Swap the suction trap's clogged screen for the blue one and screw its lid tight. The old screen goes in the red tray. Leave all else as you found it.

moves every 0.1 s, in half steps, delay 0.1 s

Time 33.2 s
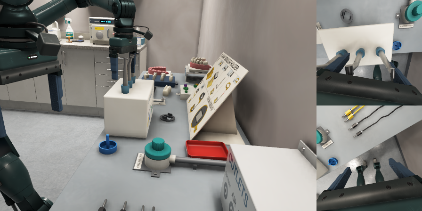C521 R448544346501600500463500407110e385500305 L474547450501600500462500407110e424480505

hold
R500500500500510500500 L500494500
R500500500500526500500 L500482500
R500500500500554500500 L500460500
R500500500500586500500 L500438500
R500500500498606501500 L500420500
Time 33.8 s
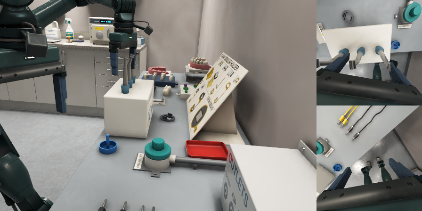C521 R448544346501600500432500427110e385499305 L474540451501600500462500407110e422478505

R500500500498612501500 L500410500
R500500500499600498500e498484504 L500408500
R499500498499580498500 L502412499
R499498498500556500500 L500434500
R500500500500540500500 L500456500
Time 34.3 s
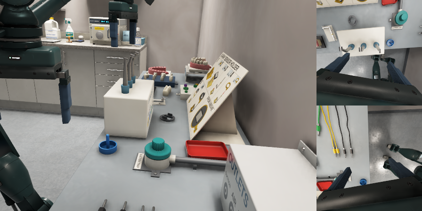C521 R448544346500600499400500493110e384496306 L474519450501600500462500407110e419472502

R501500502500524500500 L500478500
hold
hold
hold
B501500501
B507498508
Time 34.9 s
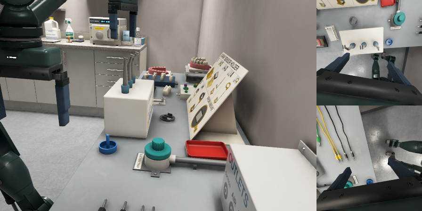C521 R448543346500600499400500508110e385496306 L474515450501600500462500407110e419470501

B519496520
B532493533
B544491545
B554490555
B561489562
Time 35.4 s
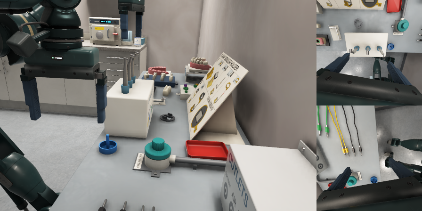C521 R471543351501600499400501495110e413496303 L483515458501600500475501403110e422470501

B564489566
B564489566
B562489564
B557490559
B548491551
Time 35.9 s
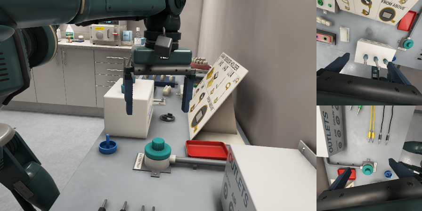C521 R512544367500600499404500472110e466496308 L499515474500600500498500400110e429470502

B539493541
B527495529
B514497515
hold
hold
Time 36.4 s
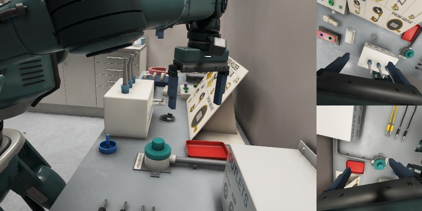C521 R526544376500600499407500463110e486496313 L504515482500600500507500400110e432470503

hold
hold
hold
hold
R500500500500502500500
R498502501500512500500
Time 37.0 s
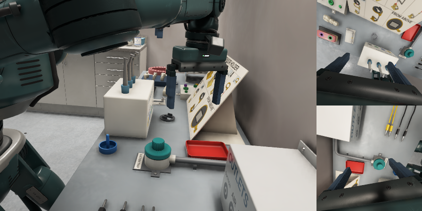C521 R525543376501600499407500463110e486496313 L503515482501600500507500400110e431470503

R495506503500528500500
R489512508500554500500
R485516510500578500500
R482520513499594498500
R480520514499602498500
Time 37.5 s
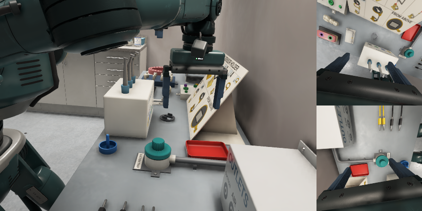C521 R524546378500600499400500499110e486495313 L503515482500600500507500400110e431470503

R480522514498604501500e497488507
R480520514500606500500e496484508
R480522514500606500500
R481522511500604500500
R481520511500604500500
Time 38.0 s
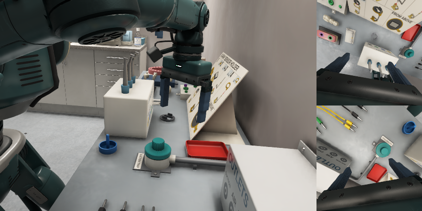C521 R518552382499600499447500585110e485492315 L503515482500600500507500400110e431470502

R480520514499604498500
R480522514498604501500e498482514
R481520515498604501500
R482520513500604500500
R480522514499604498500
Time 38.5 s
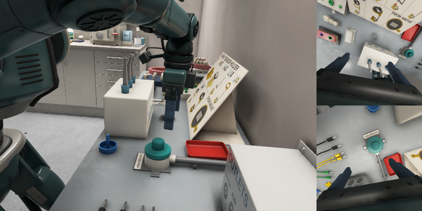C521 R513558385499600500538501593110e484488318 L503515482501600501507500400110e431470503

R482520513499604498500
R480520514500604500500
R480522514500604500500
R482522513500602500500e491476526
R485518510500588500500
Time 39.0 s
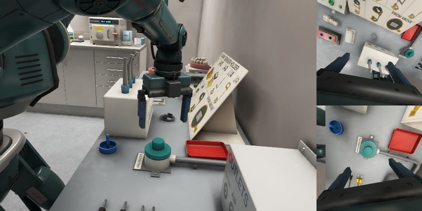C521 R509563388500600501594500533110e484485321 L503515482500600501507500400110e431470503

R485512510500572500500e485468530
R487512509498560501500e462432564
R490508507500548500500e447420581
R496504505502534499500e452440568
R498502501500518500500
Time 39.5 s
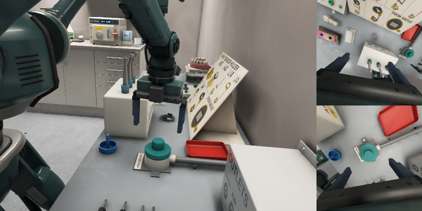C521 R505567391500600501595500467110e474469337 L503515482500600500507500400110e431470502

R502502499500506500500
R502500499
R500500500500500500500
hold
hold
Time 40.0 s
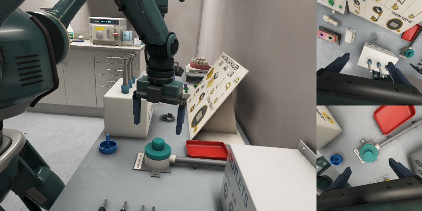C521 R505567391500600501593500462110e473468338 L503515482500600500507500400110e431470502

R501512504500500500484
R503526508e507510520
R508548514e515522536
R509566520e521534544
R506574515e523538543
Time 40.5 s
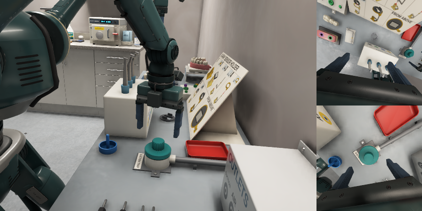C521 R506574393500600501593500462094e476473345 L503515482501600501507500400110e431470502

R503564508e516532533
R501542502e510522522
R500526500
R500512500
R500506500
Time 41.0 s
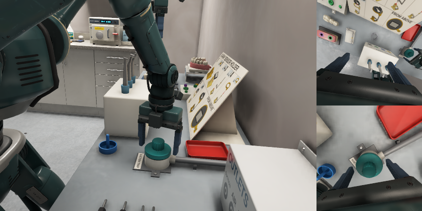C521 R507587395500600501593500462094e479478350 L503515482501600500507500400110e431470503

R500502500
hold
hold
R500500500500500500460
R500500500500500500460
R500500500500500500460
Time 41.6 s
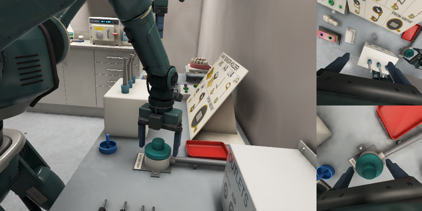C521 R507587395500600501593500462084e479478350 L503515482500600500507500400110e431470503

R500500500500500500460
R500500500500500500490
R500500500500500500490
R500500500500492500490
R500500500500476500500
R500500500500446500500
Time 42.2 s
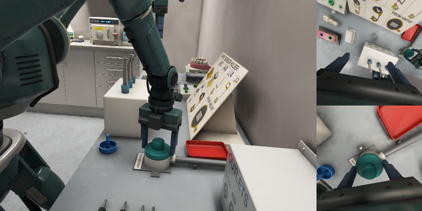C521 R507587395500600501594500465076e479479350 L503515482500600500507500400110e431470503

R500500500500414500500
R500500500501392502500e526530457
R499500498501384502500e537552435
R500500500501384502500e542570427
R502500499501386502500
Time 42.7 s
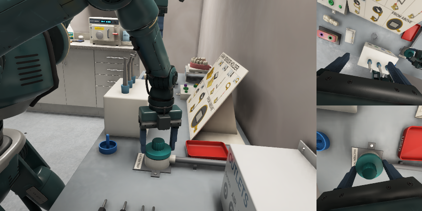C521 R506587395500600500588500547076e486489337 L503515482501600500507500400110e431470503

R502500499501388502500
R503500500501386502500
R504500499501384502500
R504500499501386502500
R504500502500386500500
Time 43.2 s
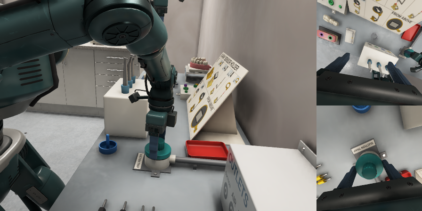C521 R506587395499600500515500599076e489496331 L503515482501600500507500400110e431470503

R504502502500384500500
R504502502500384500500
R504502502503386500500
R505502504503386500500
R503502505501386502500e502512496
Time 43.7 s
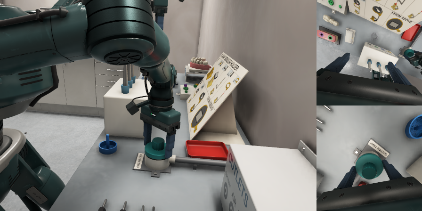C521 R506587394500600498417501555076e491502328 L503515482501600500507500400110e431470503

R503502505501386502500
R502502506501384502500
R502502506502384503500
R501502504502386503500e502512496
R499502506502386503500
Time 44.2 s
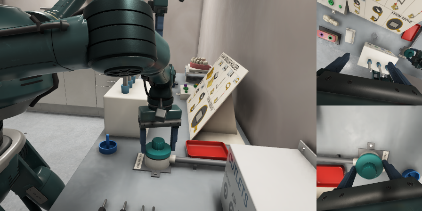C521 R507586394502600499410501457076e491505326 L503515482501600501507501400110e431470503

R499502506501384504500
R499502506501384504500
R498502504501384504500
R498502504500384503500e502510499
R497502502500384503500
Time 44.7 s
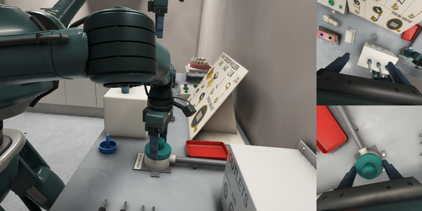C521 R507586394502600501491501400076e492509324 L503515482501600500507500400110e431470503

R497502502500386503500
R497502502498384501500
R498502501498384501500e501508502
R497502500498386501500
R497502500498410501500
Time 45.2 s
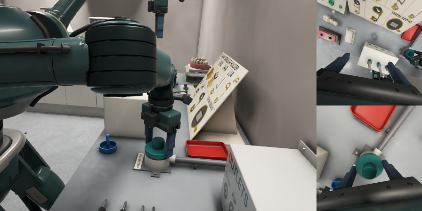C521 R507586395501600502575500433076e492511323 L503515482501600501507500400110e431470503

R499502498498454501500
R499502498498486501500
hold
hold
R499502498498500501515
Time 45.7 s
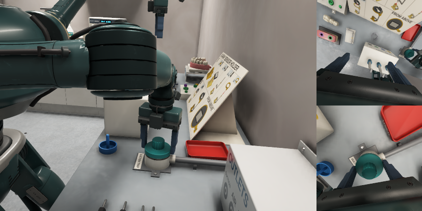C521 R507586395500600501595500469076e492512323 L503515482500600500507500400110e431470503

hold
hold
hold
R501500502500524500500
R501500502500566500500e498486501
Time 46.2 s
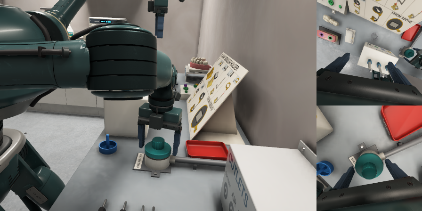C521 R507586395500600501595500468091e492512323 L503515482500600500507500400110e431470503

R500500500500598500500
R500498500499610498500
R500500500499610498500
R500500500499610498500
R500500500500610500500
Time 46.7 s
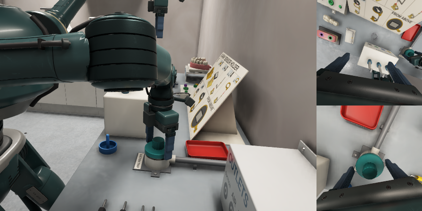C521 R507586395501600500535500406091e492509324 L503515482500600500507500400110e431470503

R500500500500610500500e498486504
R500500500500610500500
R500498500500610500500
R500500500499610498500
R500500500499608498500
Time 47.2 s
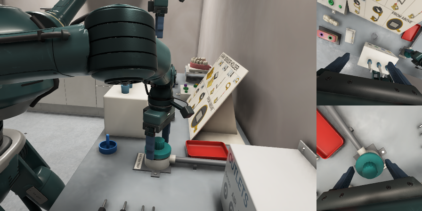C521 R507586395501600500441500419091e491506326 L503515482500600500507500400110e431470502

R500500500500610500500e499486508
R500500500500610500500
R500500500500610500500
R500500500499610498500
R500500500499610498500e497482510
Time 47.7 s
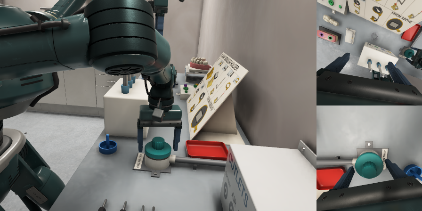C521 R507586395500600499400500496091e491504327 L503515482501600501507500400110e431470503

R500500500500610500500
R500500500500610500500
R500500500500610500500
R500500500500610500500e495482511
R500500500498610501500
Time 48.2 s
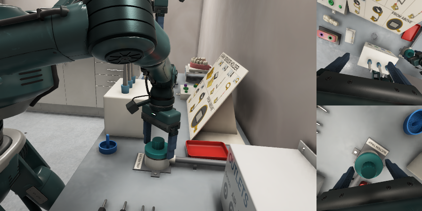C521 R507586395499600500450500587091e490499329 L503515482500600500507500400110e431470503

R500498500499610498500
R500500500499610498500
R500500500500610500500
R500500500500610500500e491476516
R500500500498608501500
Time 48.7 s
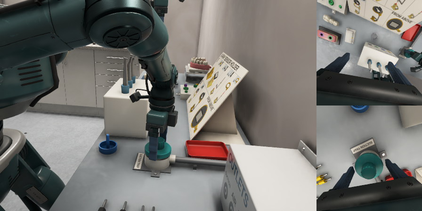C521 R507586395499600501546500589091e488494332 L503515482500600500507500400110e431470503

R498500501498608501500
R501498502499610498500
R500498500499612498500
R500500500500602500500
R500502500500588500500e485470530
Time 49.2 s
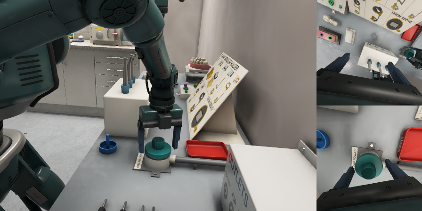C521 R507586395500600501599500511091e486487338 L503515482500600500507500400110e431470502

R498500501498576501500e461444569
R500498500500556500500e453442579
R503498500500528497500
R500500500500508500500
hold
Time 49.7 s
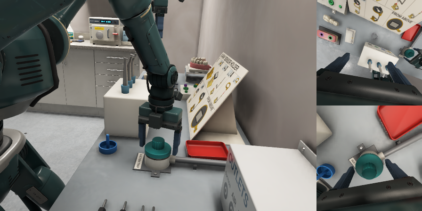C521 R507586395501600501593500463091e479478350 L503515482501600500507500400110e431470503

R500500500
R500500500500498500460
R500500500500498500460
R500500500500500500460
R500500500500500500460
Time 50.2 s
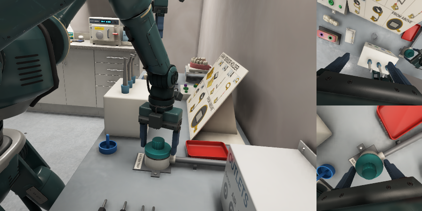C521 R507586395500600501593500463077e479478350 L503515482500600501507500400110e431470503

R500500500500500500490
R500500500500500500490
R500500500500476500490
R500500500500434500500
R500500500500402500500
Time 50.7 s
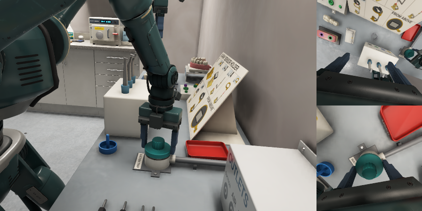C521 R507586395500600501599500483076e480479348 L503515482501600500507500400110e431470503

R500500500501392502500e525528458
R500500500501390502500e537552438
R502500499501392502500e540570428
R502500499501392502500
R502500499501392502500
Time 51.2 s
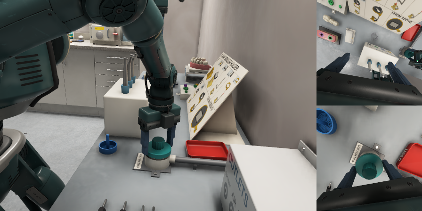C521 R506586395499600500569500572076e487491335 L503515482500600501507500400110e431470502

R504500499501390502500
R504500499501388502500
R504500499500388500500
R504500502500390500500
R504500502500392500500
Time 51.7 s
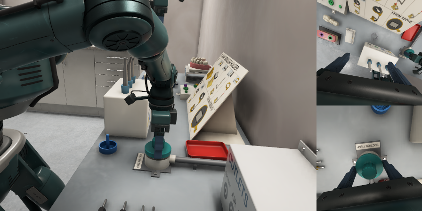C521 R506586394499600499477501597076e490498330 L503515482501600500507500400110e431470502

R504500502502390499500
R505500504503390500500
R505500504503388500500e504512495
R503500505503390500500
R503500505503390500500
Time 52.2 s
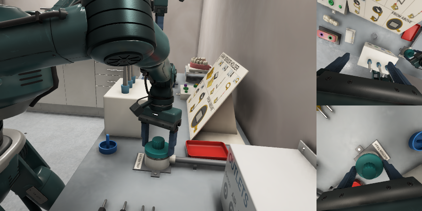C521 R507586394500600498406501534076e491501328 L503515482501600501507500400110e431470503

R502500506502390503500
R502500506502390503500
R502500506502390503500
R500500507502390503500e501510494
R499498506501390504500
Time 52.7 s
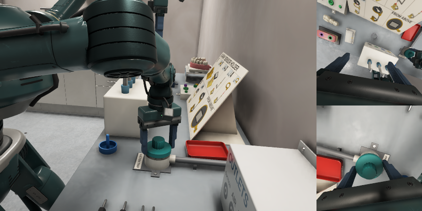C521 R507586394502600499420501440076e491505326 L503515482500600501507500400110e431470503

R499498506501390504500
R499498506501390504500
R498496504500390503500
R498496504500390503500e501506502
R498496504498388501500
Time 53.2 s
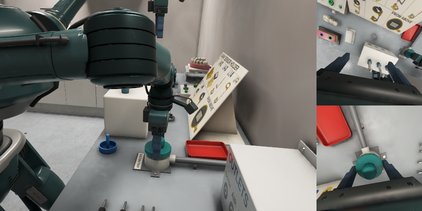C521 R507586394502600501497501400076e492508324 L503515482500600500507500400110e431470503

R497494502498390501500
R497494502498390501500
R498494501500390500500
R498492501500390500500e500500500
R498492501500414500500
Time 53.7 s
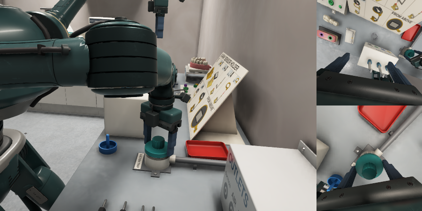C521 R507585395500600501587500451076e492511323 L503515482500600500507500400110e431470502

R500492500500456500500
R499498498
hold
hold
hold
hold
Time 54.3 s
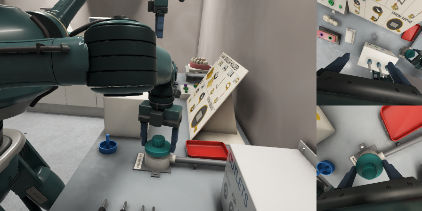C521 R507585395500600501595500469076e492511323 L503515482500600500507500400110e431470503

hold
R498500501
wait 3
R500484500
R499468498
R491456494500504500500
R480456485500510500500
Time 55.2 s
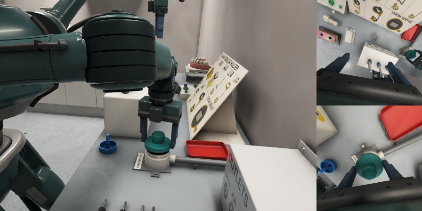C521 R506580395500600501595500469076e491509323 L503515482500600500507500400110e431470503

R458474471500520500500
R435498455500528500500
R421514446498534501500
R415518442500538503500e483490451
R415524442498538501500
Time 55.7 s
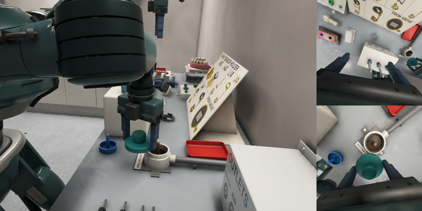C521 R489578383500600501584500445076e488504310 L503515482500600500507500400110e431470503

R422532447500536500500
R443554464500526500500
R469572480500514503500
R487568492
R498550497
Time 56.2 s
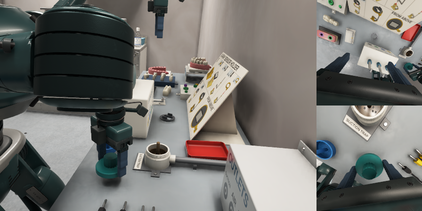C521 R477592375500600501571501430076e487511305 L503515482500600500507500400110e431470503

R500534500
R500522500
R501510502
hold
hold
R500504500500500500513
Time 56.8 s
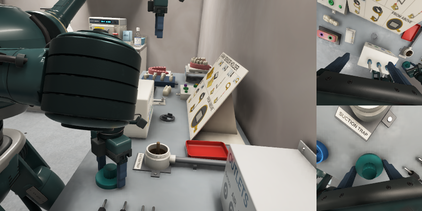C521 R477597375500600501572501430076e488513306 L503515482501600501507500400110e431470503

hold
hold
hold
R501498502
R501496502
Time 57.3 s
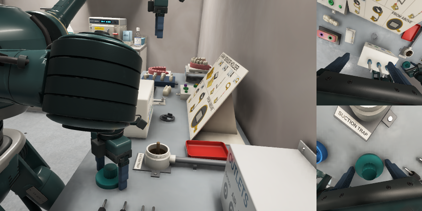C521 R477597375500600501572501430089e488514306 L503515482500600500507500400110e431470503

R500490500
R500480500
R500458500e494470492
R503434500e490454492
R513422508502500496500
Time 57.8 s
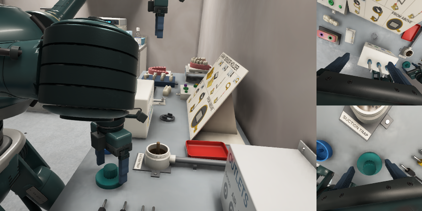C521 R477589375500600501572500430089e486508305 L503515482500600500507500400110e431470503

R531426520505500494500
R553440531509500491500
R574456543512500489500
R582468550515500487500
R582474550515500487500
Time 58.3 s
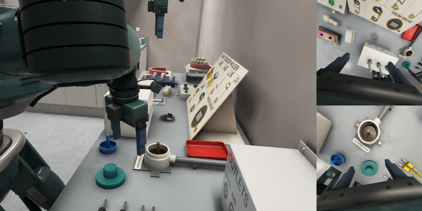C521 R489575383507599508572500430089e485502305 L503515482500600501507500400110e431470503

R568478541512500489500e505494518
R546486527507500493500
R525492514504500495500
R509498506502500496500
hold
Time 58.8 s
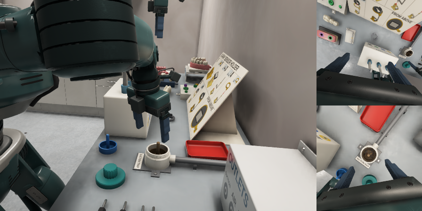C521 R502571390514598515572500430089e486502309 L503515482501600501507500400110e431470503

R500500500
hold
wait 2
R503506505500500500460
R510516510500500500460
R521532519500500500460
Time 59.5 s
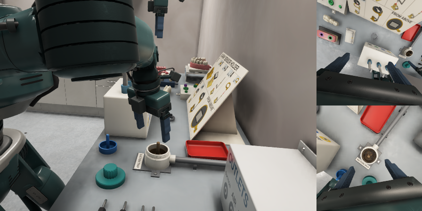C521 R503572391515598516572500430079e487502310 L503515482501600500507500400110e431470503

R526544523500500500460
R518550519500500500460
R510546510500500500465
R503536505
R503524500
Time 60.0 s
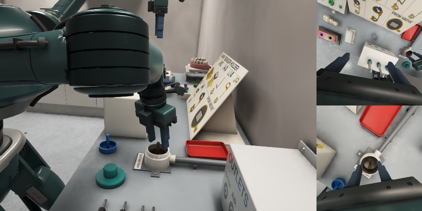C521 R507583395515598516572500430039e490508315 L503515482500600500507500400110e431470503

hold
hold
R498500501
hold
R500500500500500500482
hold
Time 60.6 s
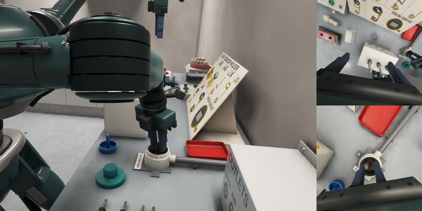C521 R507585395515598516572500430024e490510315 L503515482500600500507500400110e431470503

hold
hold
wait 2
R500498500500500500497
R500486500
R500470500
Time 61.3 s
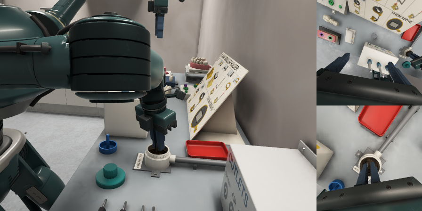C521 R507585395515598515572500430009e490510315 L503515482500600500507500400110e431470503

R500450500
R500438500
R507424503
R518424505500502500500
R544450511500506500500e499480516
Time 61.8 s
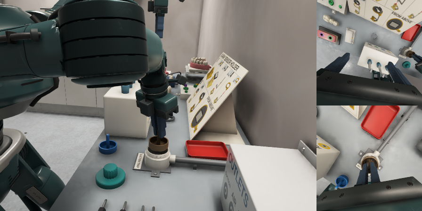C521 R508570395515598516571500430009e488502314 L503515482501600500507500400110e431470503

R569482518500510500500e506494533
R590504525500512500500
R597514527500512500500
R591530532500508500500
R573544534500506500500
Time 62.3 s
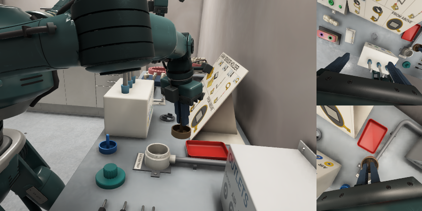C521 R529567401516598514565501424009e491506326 L503515482501600501507500400110e431470502

R546544527
R525532519
R511518509
hold
hold
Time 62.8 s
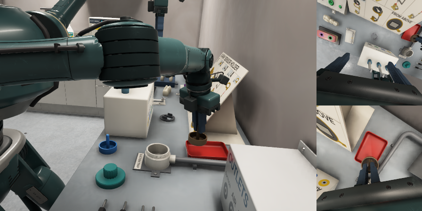C521 R538575406516598514564501423009e493511333 L503515482501600501507500400110e431470502

hold
R505506504
R512514511
R521530519
R528542522
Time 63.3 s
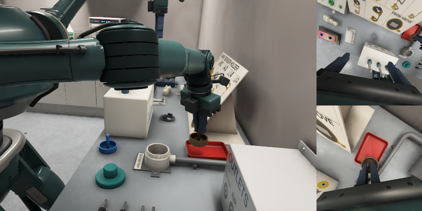C521 R539577407516598514564501423009e493514337 L503515482500600501507500400110e431470503

R521548517
R511546509
R503536505
R501522502500500497500
R500510500
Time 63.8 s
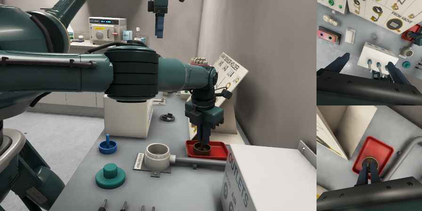C521 R543588411516598514564501423009e493520342 L503515482501600501507500400110e431470503

hold
hold
R499510498501500502536
R499506498
R500504500500500500500
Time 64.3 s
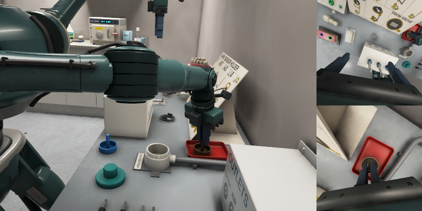C521 R543588411517598514564500423009e493520342 L503515482501600500507500400110e431470503

R501490502
R500480500
R499468498
R497448500
R488432501498498501500
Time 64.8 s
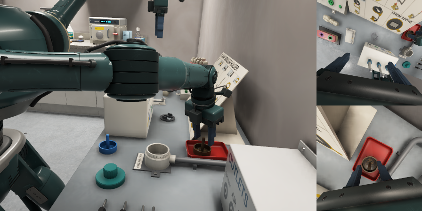C521 R543585411517598514564500423045e493518341 L503515482500600500507500400110e431470503

R464438498498494501500
R438462495500490503500e499458467
R417484493498488504500e496468456
R401496491498484504500e497476461
R392502493498482504500
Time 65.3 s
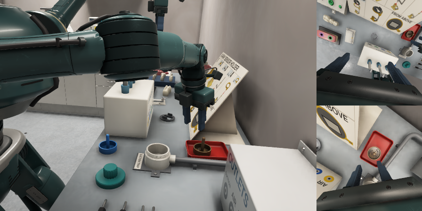C521 R529573410514598514569500428045e492507332 L503515482500600500507500400110e431470503

R391502491495484503500
R392502493495484503500
R392502493498484504500
R392500493498484504500
R392500493495482503500
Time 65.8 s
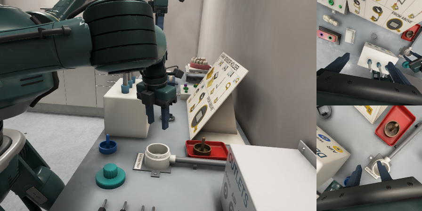C521 R500573408510599513579500439045e491503327 L503515482500600500507500400110e431470502

R392500493495482503500
R394502491496484505500e498484514
R399502492498486504500
R409502493497486502500
R431502495497488502500
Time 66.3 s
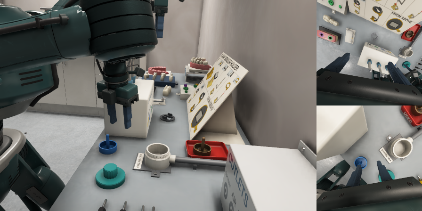C521 R476573406506599511587500450045e490500329 L503515482501600500507500400110e431470503

R459500497
R480500499
R493500500500498500500
hold
hold
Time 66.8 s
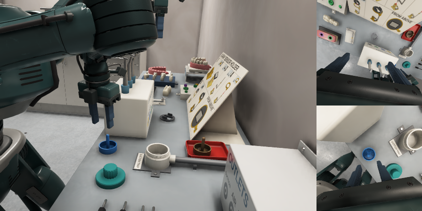C521 R465574405505599510589500455045e490499333 L503515482500600500507500400110e431470503

R503508505500500500486
R505520511
R508540519
R510556525
R508560519
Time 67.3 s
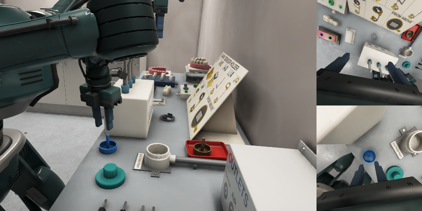C521 R466579408505599510590500456031e491504337 L503515482501600500507500400110e431470503

R504554509
R501538502
R500524500
R500512500
hold
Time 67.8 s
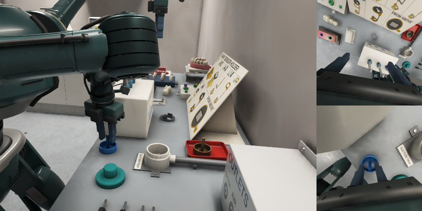C521 R467590410505599510590500456031e492509340 L503515482501600501507500400110e431470503

R500500500
hold
hold
R500500500500500500477
hold
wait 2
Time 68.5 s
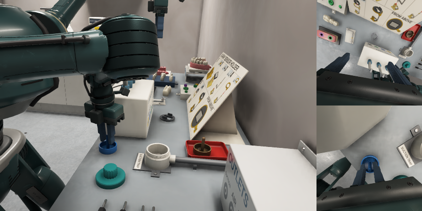C521 R467590410505599510590500456017e492510340 L503515482500600500507500400110e431470503

hold
hold
R500492500
R500480500e498484497
R500458500e495470493
R502432499e492458486
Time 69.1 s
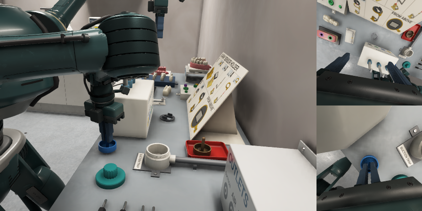C521 R467588410505599510590500456009e492506339 L503515482500600500507500400110e431470503

R514418495500504500500e492454474
R534422489498508501500
R559440480498514501500
R583464469500518500500
R597482464500522500500
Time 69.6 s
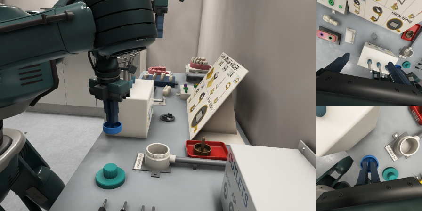C521 R476570407506599510586500449009e490498328 L503515482501600500507500400110e431470503

R600488462500522500500
R600490464500522500500
R595494465500522500500e494502467
R580508471500518500500
R557530480499512498500
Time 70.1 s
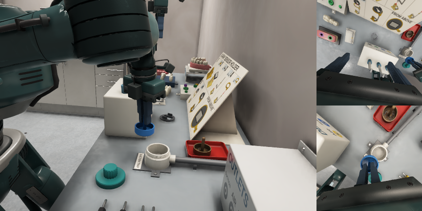C521 R501567397507599509574501433009e489500318 L503515482500600500507500400110e431470503

R531542488499508498500
R512536496
R504524499
R500514500
hold
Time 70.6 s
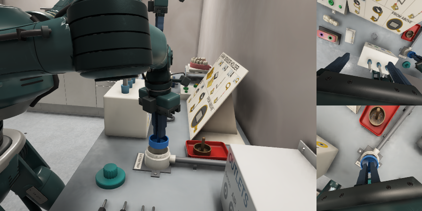C521 R507575395508599508571500430009e490505318 L503515482501600500507500400110e431470502

hold
R500500500
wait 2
R500508500
R500514500
R499516498
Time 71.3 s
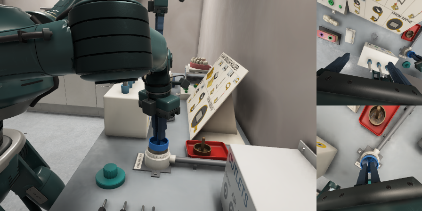C521 R507577395508599508571500430009e490506318 L503515482500600500507500400110e431470502

R498514501
R498516501
R500518500
R500524500
R500530500
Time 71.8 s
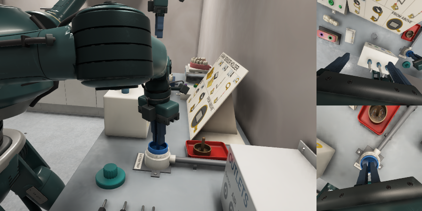C521 R507581395508599508571500430009e490508319 L503515482501600501507500400110e431470502

R500534500
R500534500
R500532500
R500528500
R500522500
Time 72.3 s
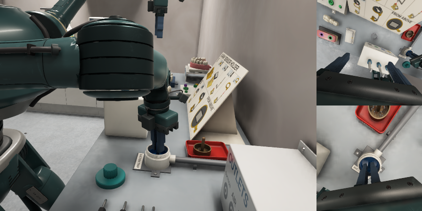C521 R507586395508599508571500430009e491511319 L503515482501600501507500400110e431470502

hold
hold
R500522500500500503510
hold
hold
hold
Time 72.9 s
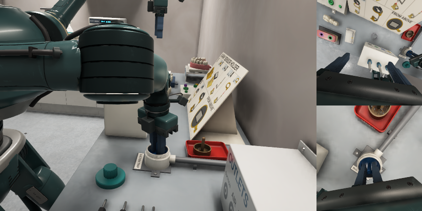C521 R507589395507599508571501430019e491512320 L503515482500600500507500400110e431470503

R497488500
R500476500
R502466499
R500462500
R500470500
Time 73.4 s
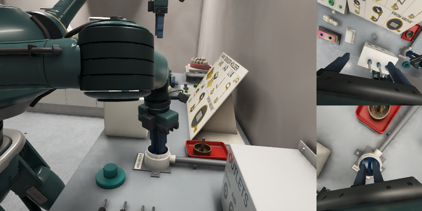C521 R507585395507599508571501430019e491510319 L503515482500600500507500400110e431470502

R500484500
hold
R500500500
hold
R500496500500500500540
R497484500500500500540
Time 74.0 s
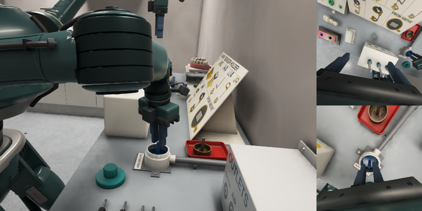C521 R507581395507599508571501430019e491508318 L503515482500600500507500400110e431470502

R488478494500500500540e494478492
R473478482498500501540
R453490467497500502540
R435502455496500505540
R423512446495500506536
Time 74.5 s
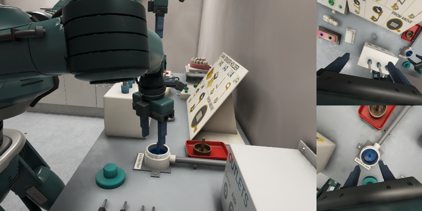C521 R500577390506600507571500430063e488504313 L503515482500600500507500400110e431470502

R418514443495500506500
R421514446493500505500
R426514450493500505500
R441512461495500506500e491496480
R459508473
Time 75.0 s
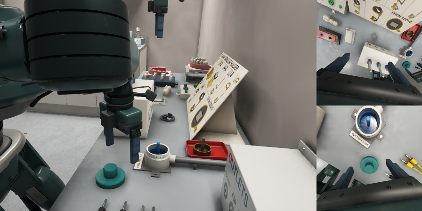C521 R481580378503600503571500430094e485504304 L503515482500600500507500400110e431470502

R478504486
R491502494498500501500
hold
hold
R501508502
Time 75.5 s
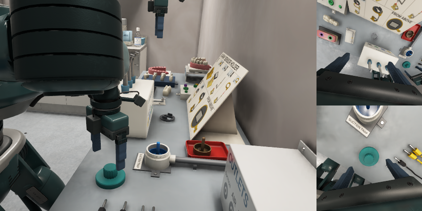C521 R475581374500600501571500430094e484504302 L503515482500600500507500400110e431470503

R502520503
R505538507
R507554507
R506556505
R502548503
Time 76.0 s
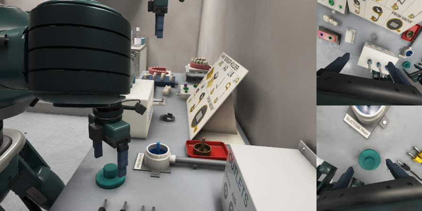C521 R476590375500600501571500430094e487510305 L503515482500600500507500400110e431470503

R501532502
R500520500
R500510500
hold
hold
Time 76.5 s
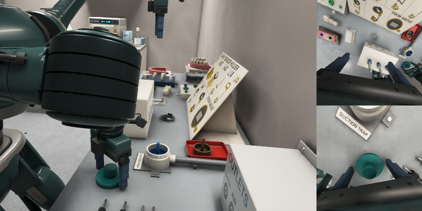C521 R477597375500600501571500430094e488513306 L503515482500600500507500400110e431470503

R500500500
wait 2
R500500500500500500460
R500500500500500500460
R500500500500500500460
R500500500500500500460
R500500500500500500490
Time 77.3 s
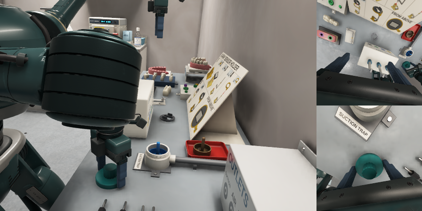C521 R477597375500600501571500430076e488513306 L503515482500600500507500400110e431470503

R500500500500500500490
R500494500500500500490
R500482500
R500460500
R500434500
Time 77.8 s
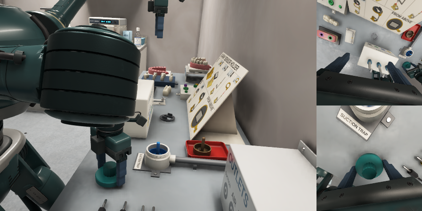C521 R477593375500600501571500430076e487511305 L503515482500600500507500400110e431470503

R509424506500496500500e488450494
R526428516500488500500
R546446531500480500500
R564468543500472500500
R574484550500468500500
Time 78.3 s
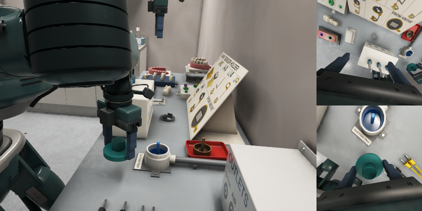C521 R485577381500600501580500440076e486503308 L503515482500600501507500400110e431470502

R578492553500466500500
R577494551500466500500
R572498547500468500500
R559508539502474499500e511510544
R540526526502482499500
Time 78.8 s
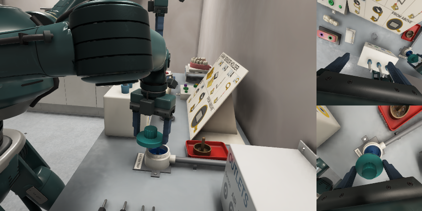C521 R504576393499600501594501465076e491506321 L503515482500600501507501400110e431470502

R521536512500490497500
R508532504
R501522502
hold
R500504500
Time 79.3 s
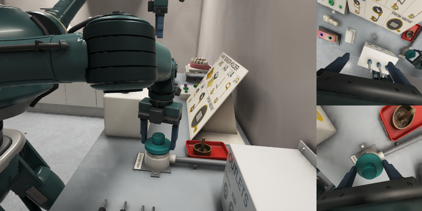C521 R507583395500600501595500469076e492509323 L503515482500600501507500400110e431470502

hold
R499502498
hold
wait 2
R501502502
R501504502
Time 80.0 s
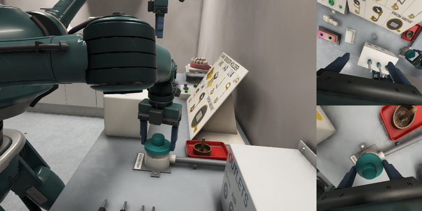C521 R507583395500600501595500469076e492510323 L503515482500600500507500400110e431470502

R500506500
R500508500
R500510500
R500510500
R500506500
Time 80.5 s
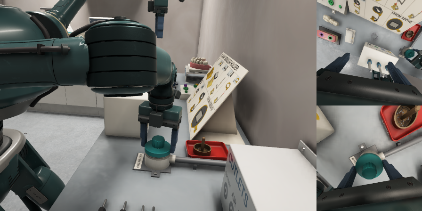C521 R507585395500600501595500469076e492511323 L503515482500600500507500400110e431470502

hold
hold
R500504500501516502500
R500504500500536500500
R500504500500568500500
R500504500500598500500
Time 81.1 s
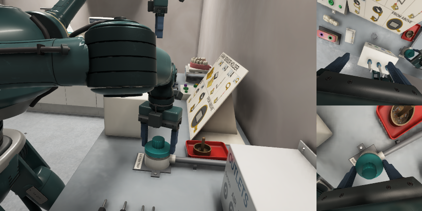C521 R507585395500600501588500453076e492511323 L503515482501600501507500400110e431470502

R500504500500612500500e499488506
R498504501500614500500
R498504501500616500500
R498504501500616500500
R498504501499616498500
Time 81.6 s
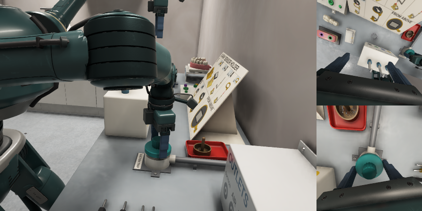C521 R507586395501600501508501400076e492508324 L503515482500600501507500400110e431470502

R498504501497616500500e499484508
R497504502498616501500
R498504504498616501500
R498504504498616501500
R498506504498616501500
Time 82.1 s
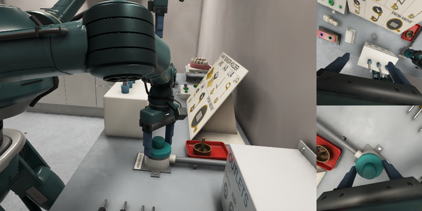C521 R507586394501600500425501434076e491506325 L503515482501600501507501400110e431470503

R498506504498616501500e498486511
R501506504500616500500
R501506504500616500500
R501506504500616500500
R501506504500616500500e496484512
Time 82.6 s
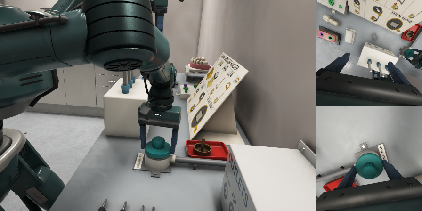C521 R507586394500600499405501531076e491502327 L503515482501600501507501400110e431470503

R501506504500616500500
R502506503500618500500
R502506503499616498500
R502506503499616498500
R502506503499616498500e494478516
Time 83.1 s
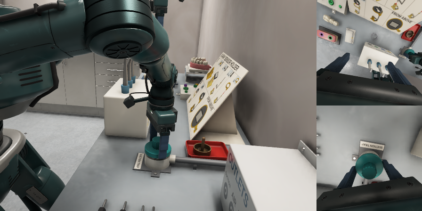C521 R506586394499600500489500599076e490497330 L503515482501600501507500400110e431470502

R504506502499616498500
R504506502497616500500
R503506500497616500500
R503504500497618500500
R503504500497618500500e488472528
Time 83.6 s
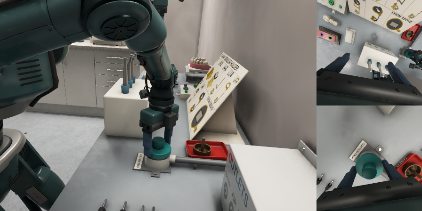C521 R506586395499600501573500569076e488493333 L503515482501600501507501400110e431470503

R503504500498614501500
R502502499498598501500
R500502500498580501500e476460546
R498502501498572501500e454436584
R500500500498552501500e456448580
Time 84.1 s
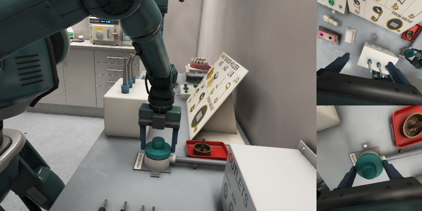C521 R507586395500600501599500484076e484484340 L503515482500600501507501400110e431470503

R500500500498524501500
hold
hold
R500500500500500500515
hold
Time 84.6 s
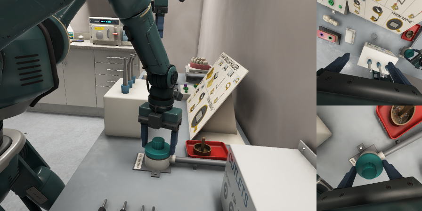C521 R507586395500600501592500461076e479478350 L503515482500600501507500400110e431470503

hold
hold
R500500500500498500500
R500500500500468500500
R500500500501426502500
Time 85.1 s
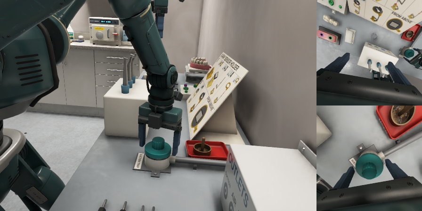C521 R507586395500600501593500464091e479478349 L503515482500600500507500400110e431470503

R500500500501398502500
R500502500500390500500e526532457
R497502500500390500500e535554439
R500500500500392500500e536564433
R503500498500392500500
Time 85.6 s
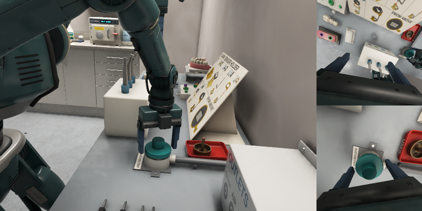C521 R506586395499600500585501553091e487489336 L503515482501600500507500400110e431470503

R502500499500392500500
R498500501501390502500
R498500501501390502500
R502502499501390502500
R500500500502390499500
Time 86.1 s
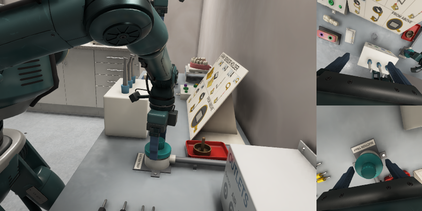C521 R507586395499600499503501600091e489497331 L503515482501600500507500400110e431470503

R500500500502390499500
R500500500500390500500
R500502500501390502500e504514495
R500500500501390502500
R500500500500390500500
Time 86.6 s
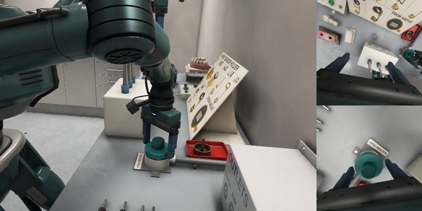C521 R507586395500600499418500557091e491501328 L503515482500600500507500400110e431470503

R500500500500388500500
R500500500501388502500
R500500500501390502500
R500500500500390500500e501508494
R500500500500390500500
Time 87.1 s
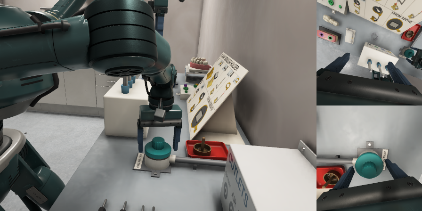C521 R507586395501600499407500462091e491505326 L503515482500600500507500400110e431470503

R500500500501390502500
R500500500501390502500
R500500500500392500500e501508494
R498500501500390500500
R498500501501390502500
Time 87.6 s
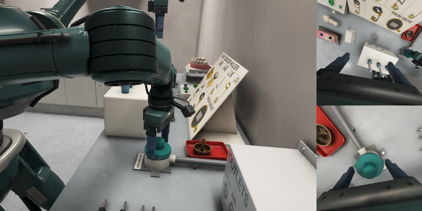C521 R507586395501600500481500402091e492508325 L503515482501600500507500400110e431470503

R500502500501390502500
R502500499500390500500e500506497
R500500500500390500500
R500500503501388502500
R500500500501390502500
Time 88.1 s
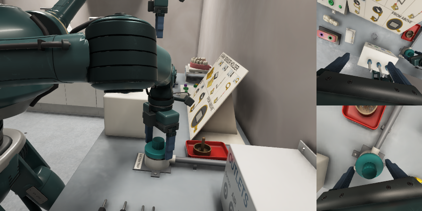C521 R507586395500600501572500431091e492511324 L503515482501600500507500400110e431470503

R502500499500422500500
R500500500500464500500
hold
hold
R500500500500500500460
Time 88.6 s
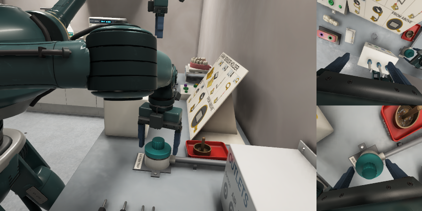C521 R507586395500600501595501469091e492512323 L503515482500600500507500400110e431470503

R500500500500500500460
R500500500500500500460
R500500500500500500460
R500500500500500500490
R500500500500500500490
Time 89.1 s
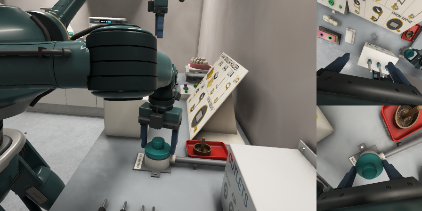C521 R507586395500600501595500469076e492512323 L503515482500600500507500400110e431470503

R500500500500502500490
R500500500500532500500e498488501
R500500500500576500500
R500500500499604498500
R500500500499610498500
R498500501499610498500
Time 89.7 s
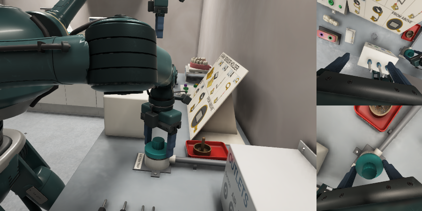C521 R507586395500600501557501418076e492510324 L503515482500600501507500400110e431470502

R498500501499612498500
R498500501497612500500e499484508
R498500501497612500500
R498500501497612500500
R498500501497612500500
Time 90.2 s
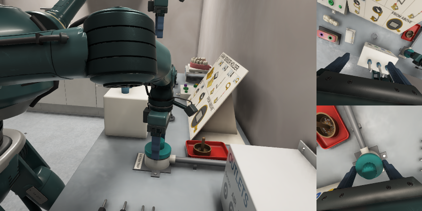C521 R507586394501600501461502408076e491507324 L503515482500600501507501400110e431470502

R498500504496612501500
R498500504497614502500e499484520
R498500504498612501500
R498500504498610501500
R500500503500612503500
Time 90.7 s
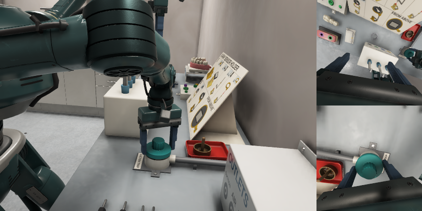C521 R507587394502600499401501483076e491504327 L503515482501600501507501400110e431470503

R501500504500614503500
R501500504501612502500e498488511
R501502504501612502500
R501502504500612500500
R502502503500612500500
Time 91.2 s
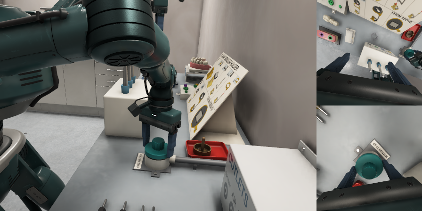C521 R506587394500600499433501574076e490501329 L503515482501600501507500400110e431470503

R502502503500612500500e495480511
R502502503500612500500
R502502503500612500500
R504502502499612498500
R504502502499612498500
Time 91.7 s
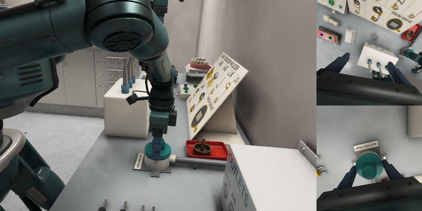C521 R506587395499600500527500596076e489496331 L503515482501600501507501400110e431470503

R504500502499612498500e491474519
R503502500499612498500
R503502500497612500500
R503500500497612500500
R503500500497612500500
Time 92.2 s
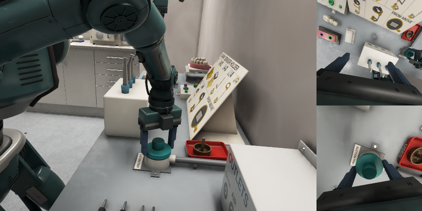C521 R507587395499600501596500528076e487490336 L503515482501600501507500400110e431470503

R502500499498598501500e485470530
R500500500498576501500e472454554
R500500500498556501500e462450568
R500500500498540501500e465460561
R500500500500528500500
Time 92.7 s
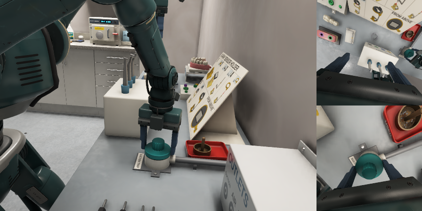C521 R507587395500600501595501470076e480480348 L503515482500600500507500400110e431470503

hold
R499500498500514500500
hold
R499500498498510501534
hold
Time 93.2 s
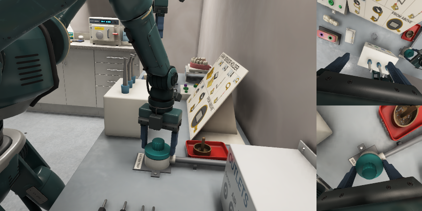C521 R507587395500600501593501465079e479479350 L503515482500600500507500400110e431470503

hold
hold
hold
hold
hold
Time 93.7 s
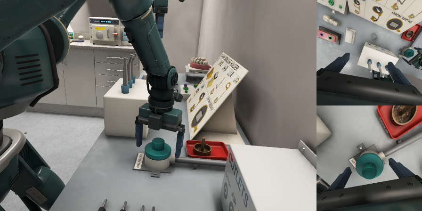C521 R507587395500600501592501462110e479478350 L503515482500600500507500400110e431470503

R501498502
hold
R500490500
R500476500
R500452500
R499428498
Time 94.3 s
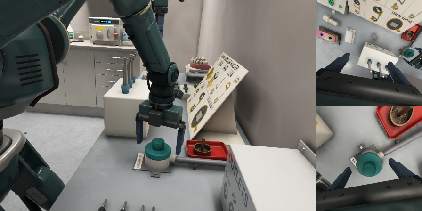C521 R507582395500600501592501462110e478476348 L503515482500600500507500400110e431470503

R489416488
R476420473
R458436451500500500500
R444452434
R439464428
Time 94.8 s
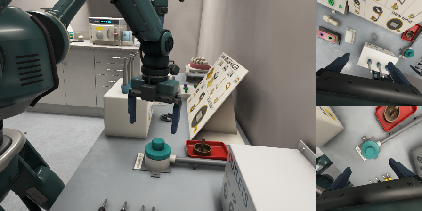C521 R499564385500600501592500462110e467462336 L503515482500600500507500400110e431470503

R443470433
R455476446
R470484465
R485492481
hold
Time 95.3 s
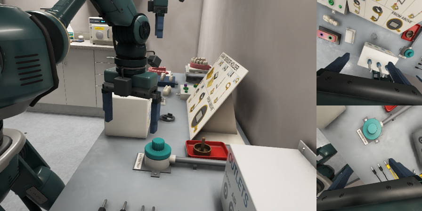C521 R488558374500600501592500462110e457455325 L503515482500600500507500400110e431470503

hold
hold
hold
hold
hold
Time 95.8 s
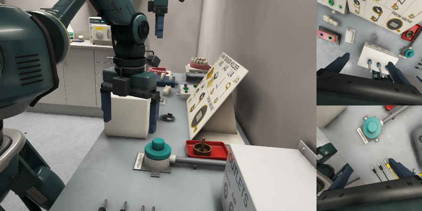C521 R488558373500600501592500462110e457455325 L503515482500600500507500400110e431470503

hold
hold
hold
hold
hold
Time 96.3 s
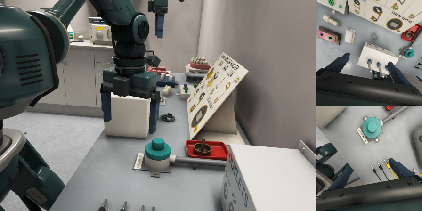C521 R488558373500600501592500462110e457455325 L503515482500600500507500400110e431470503

done
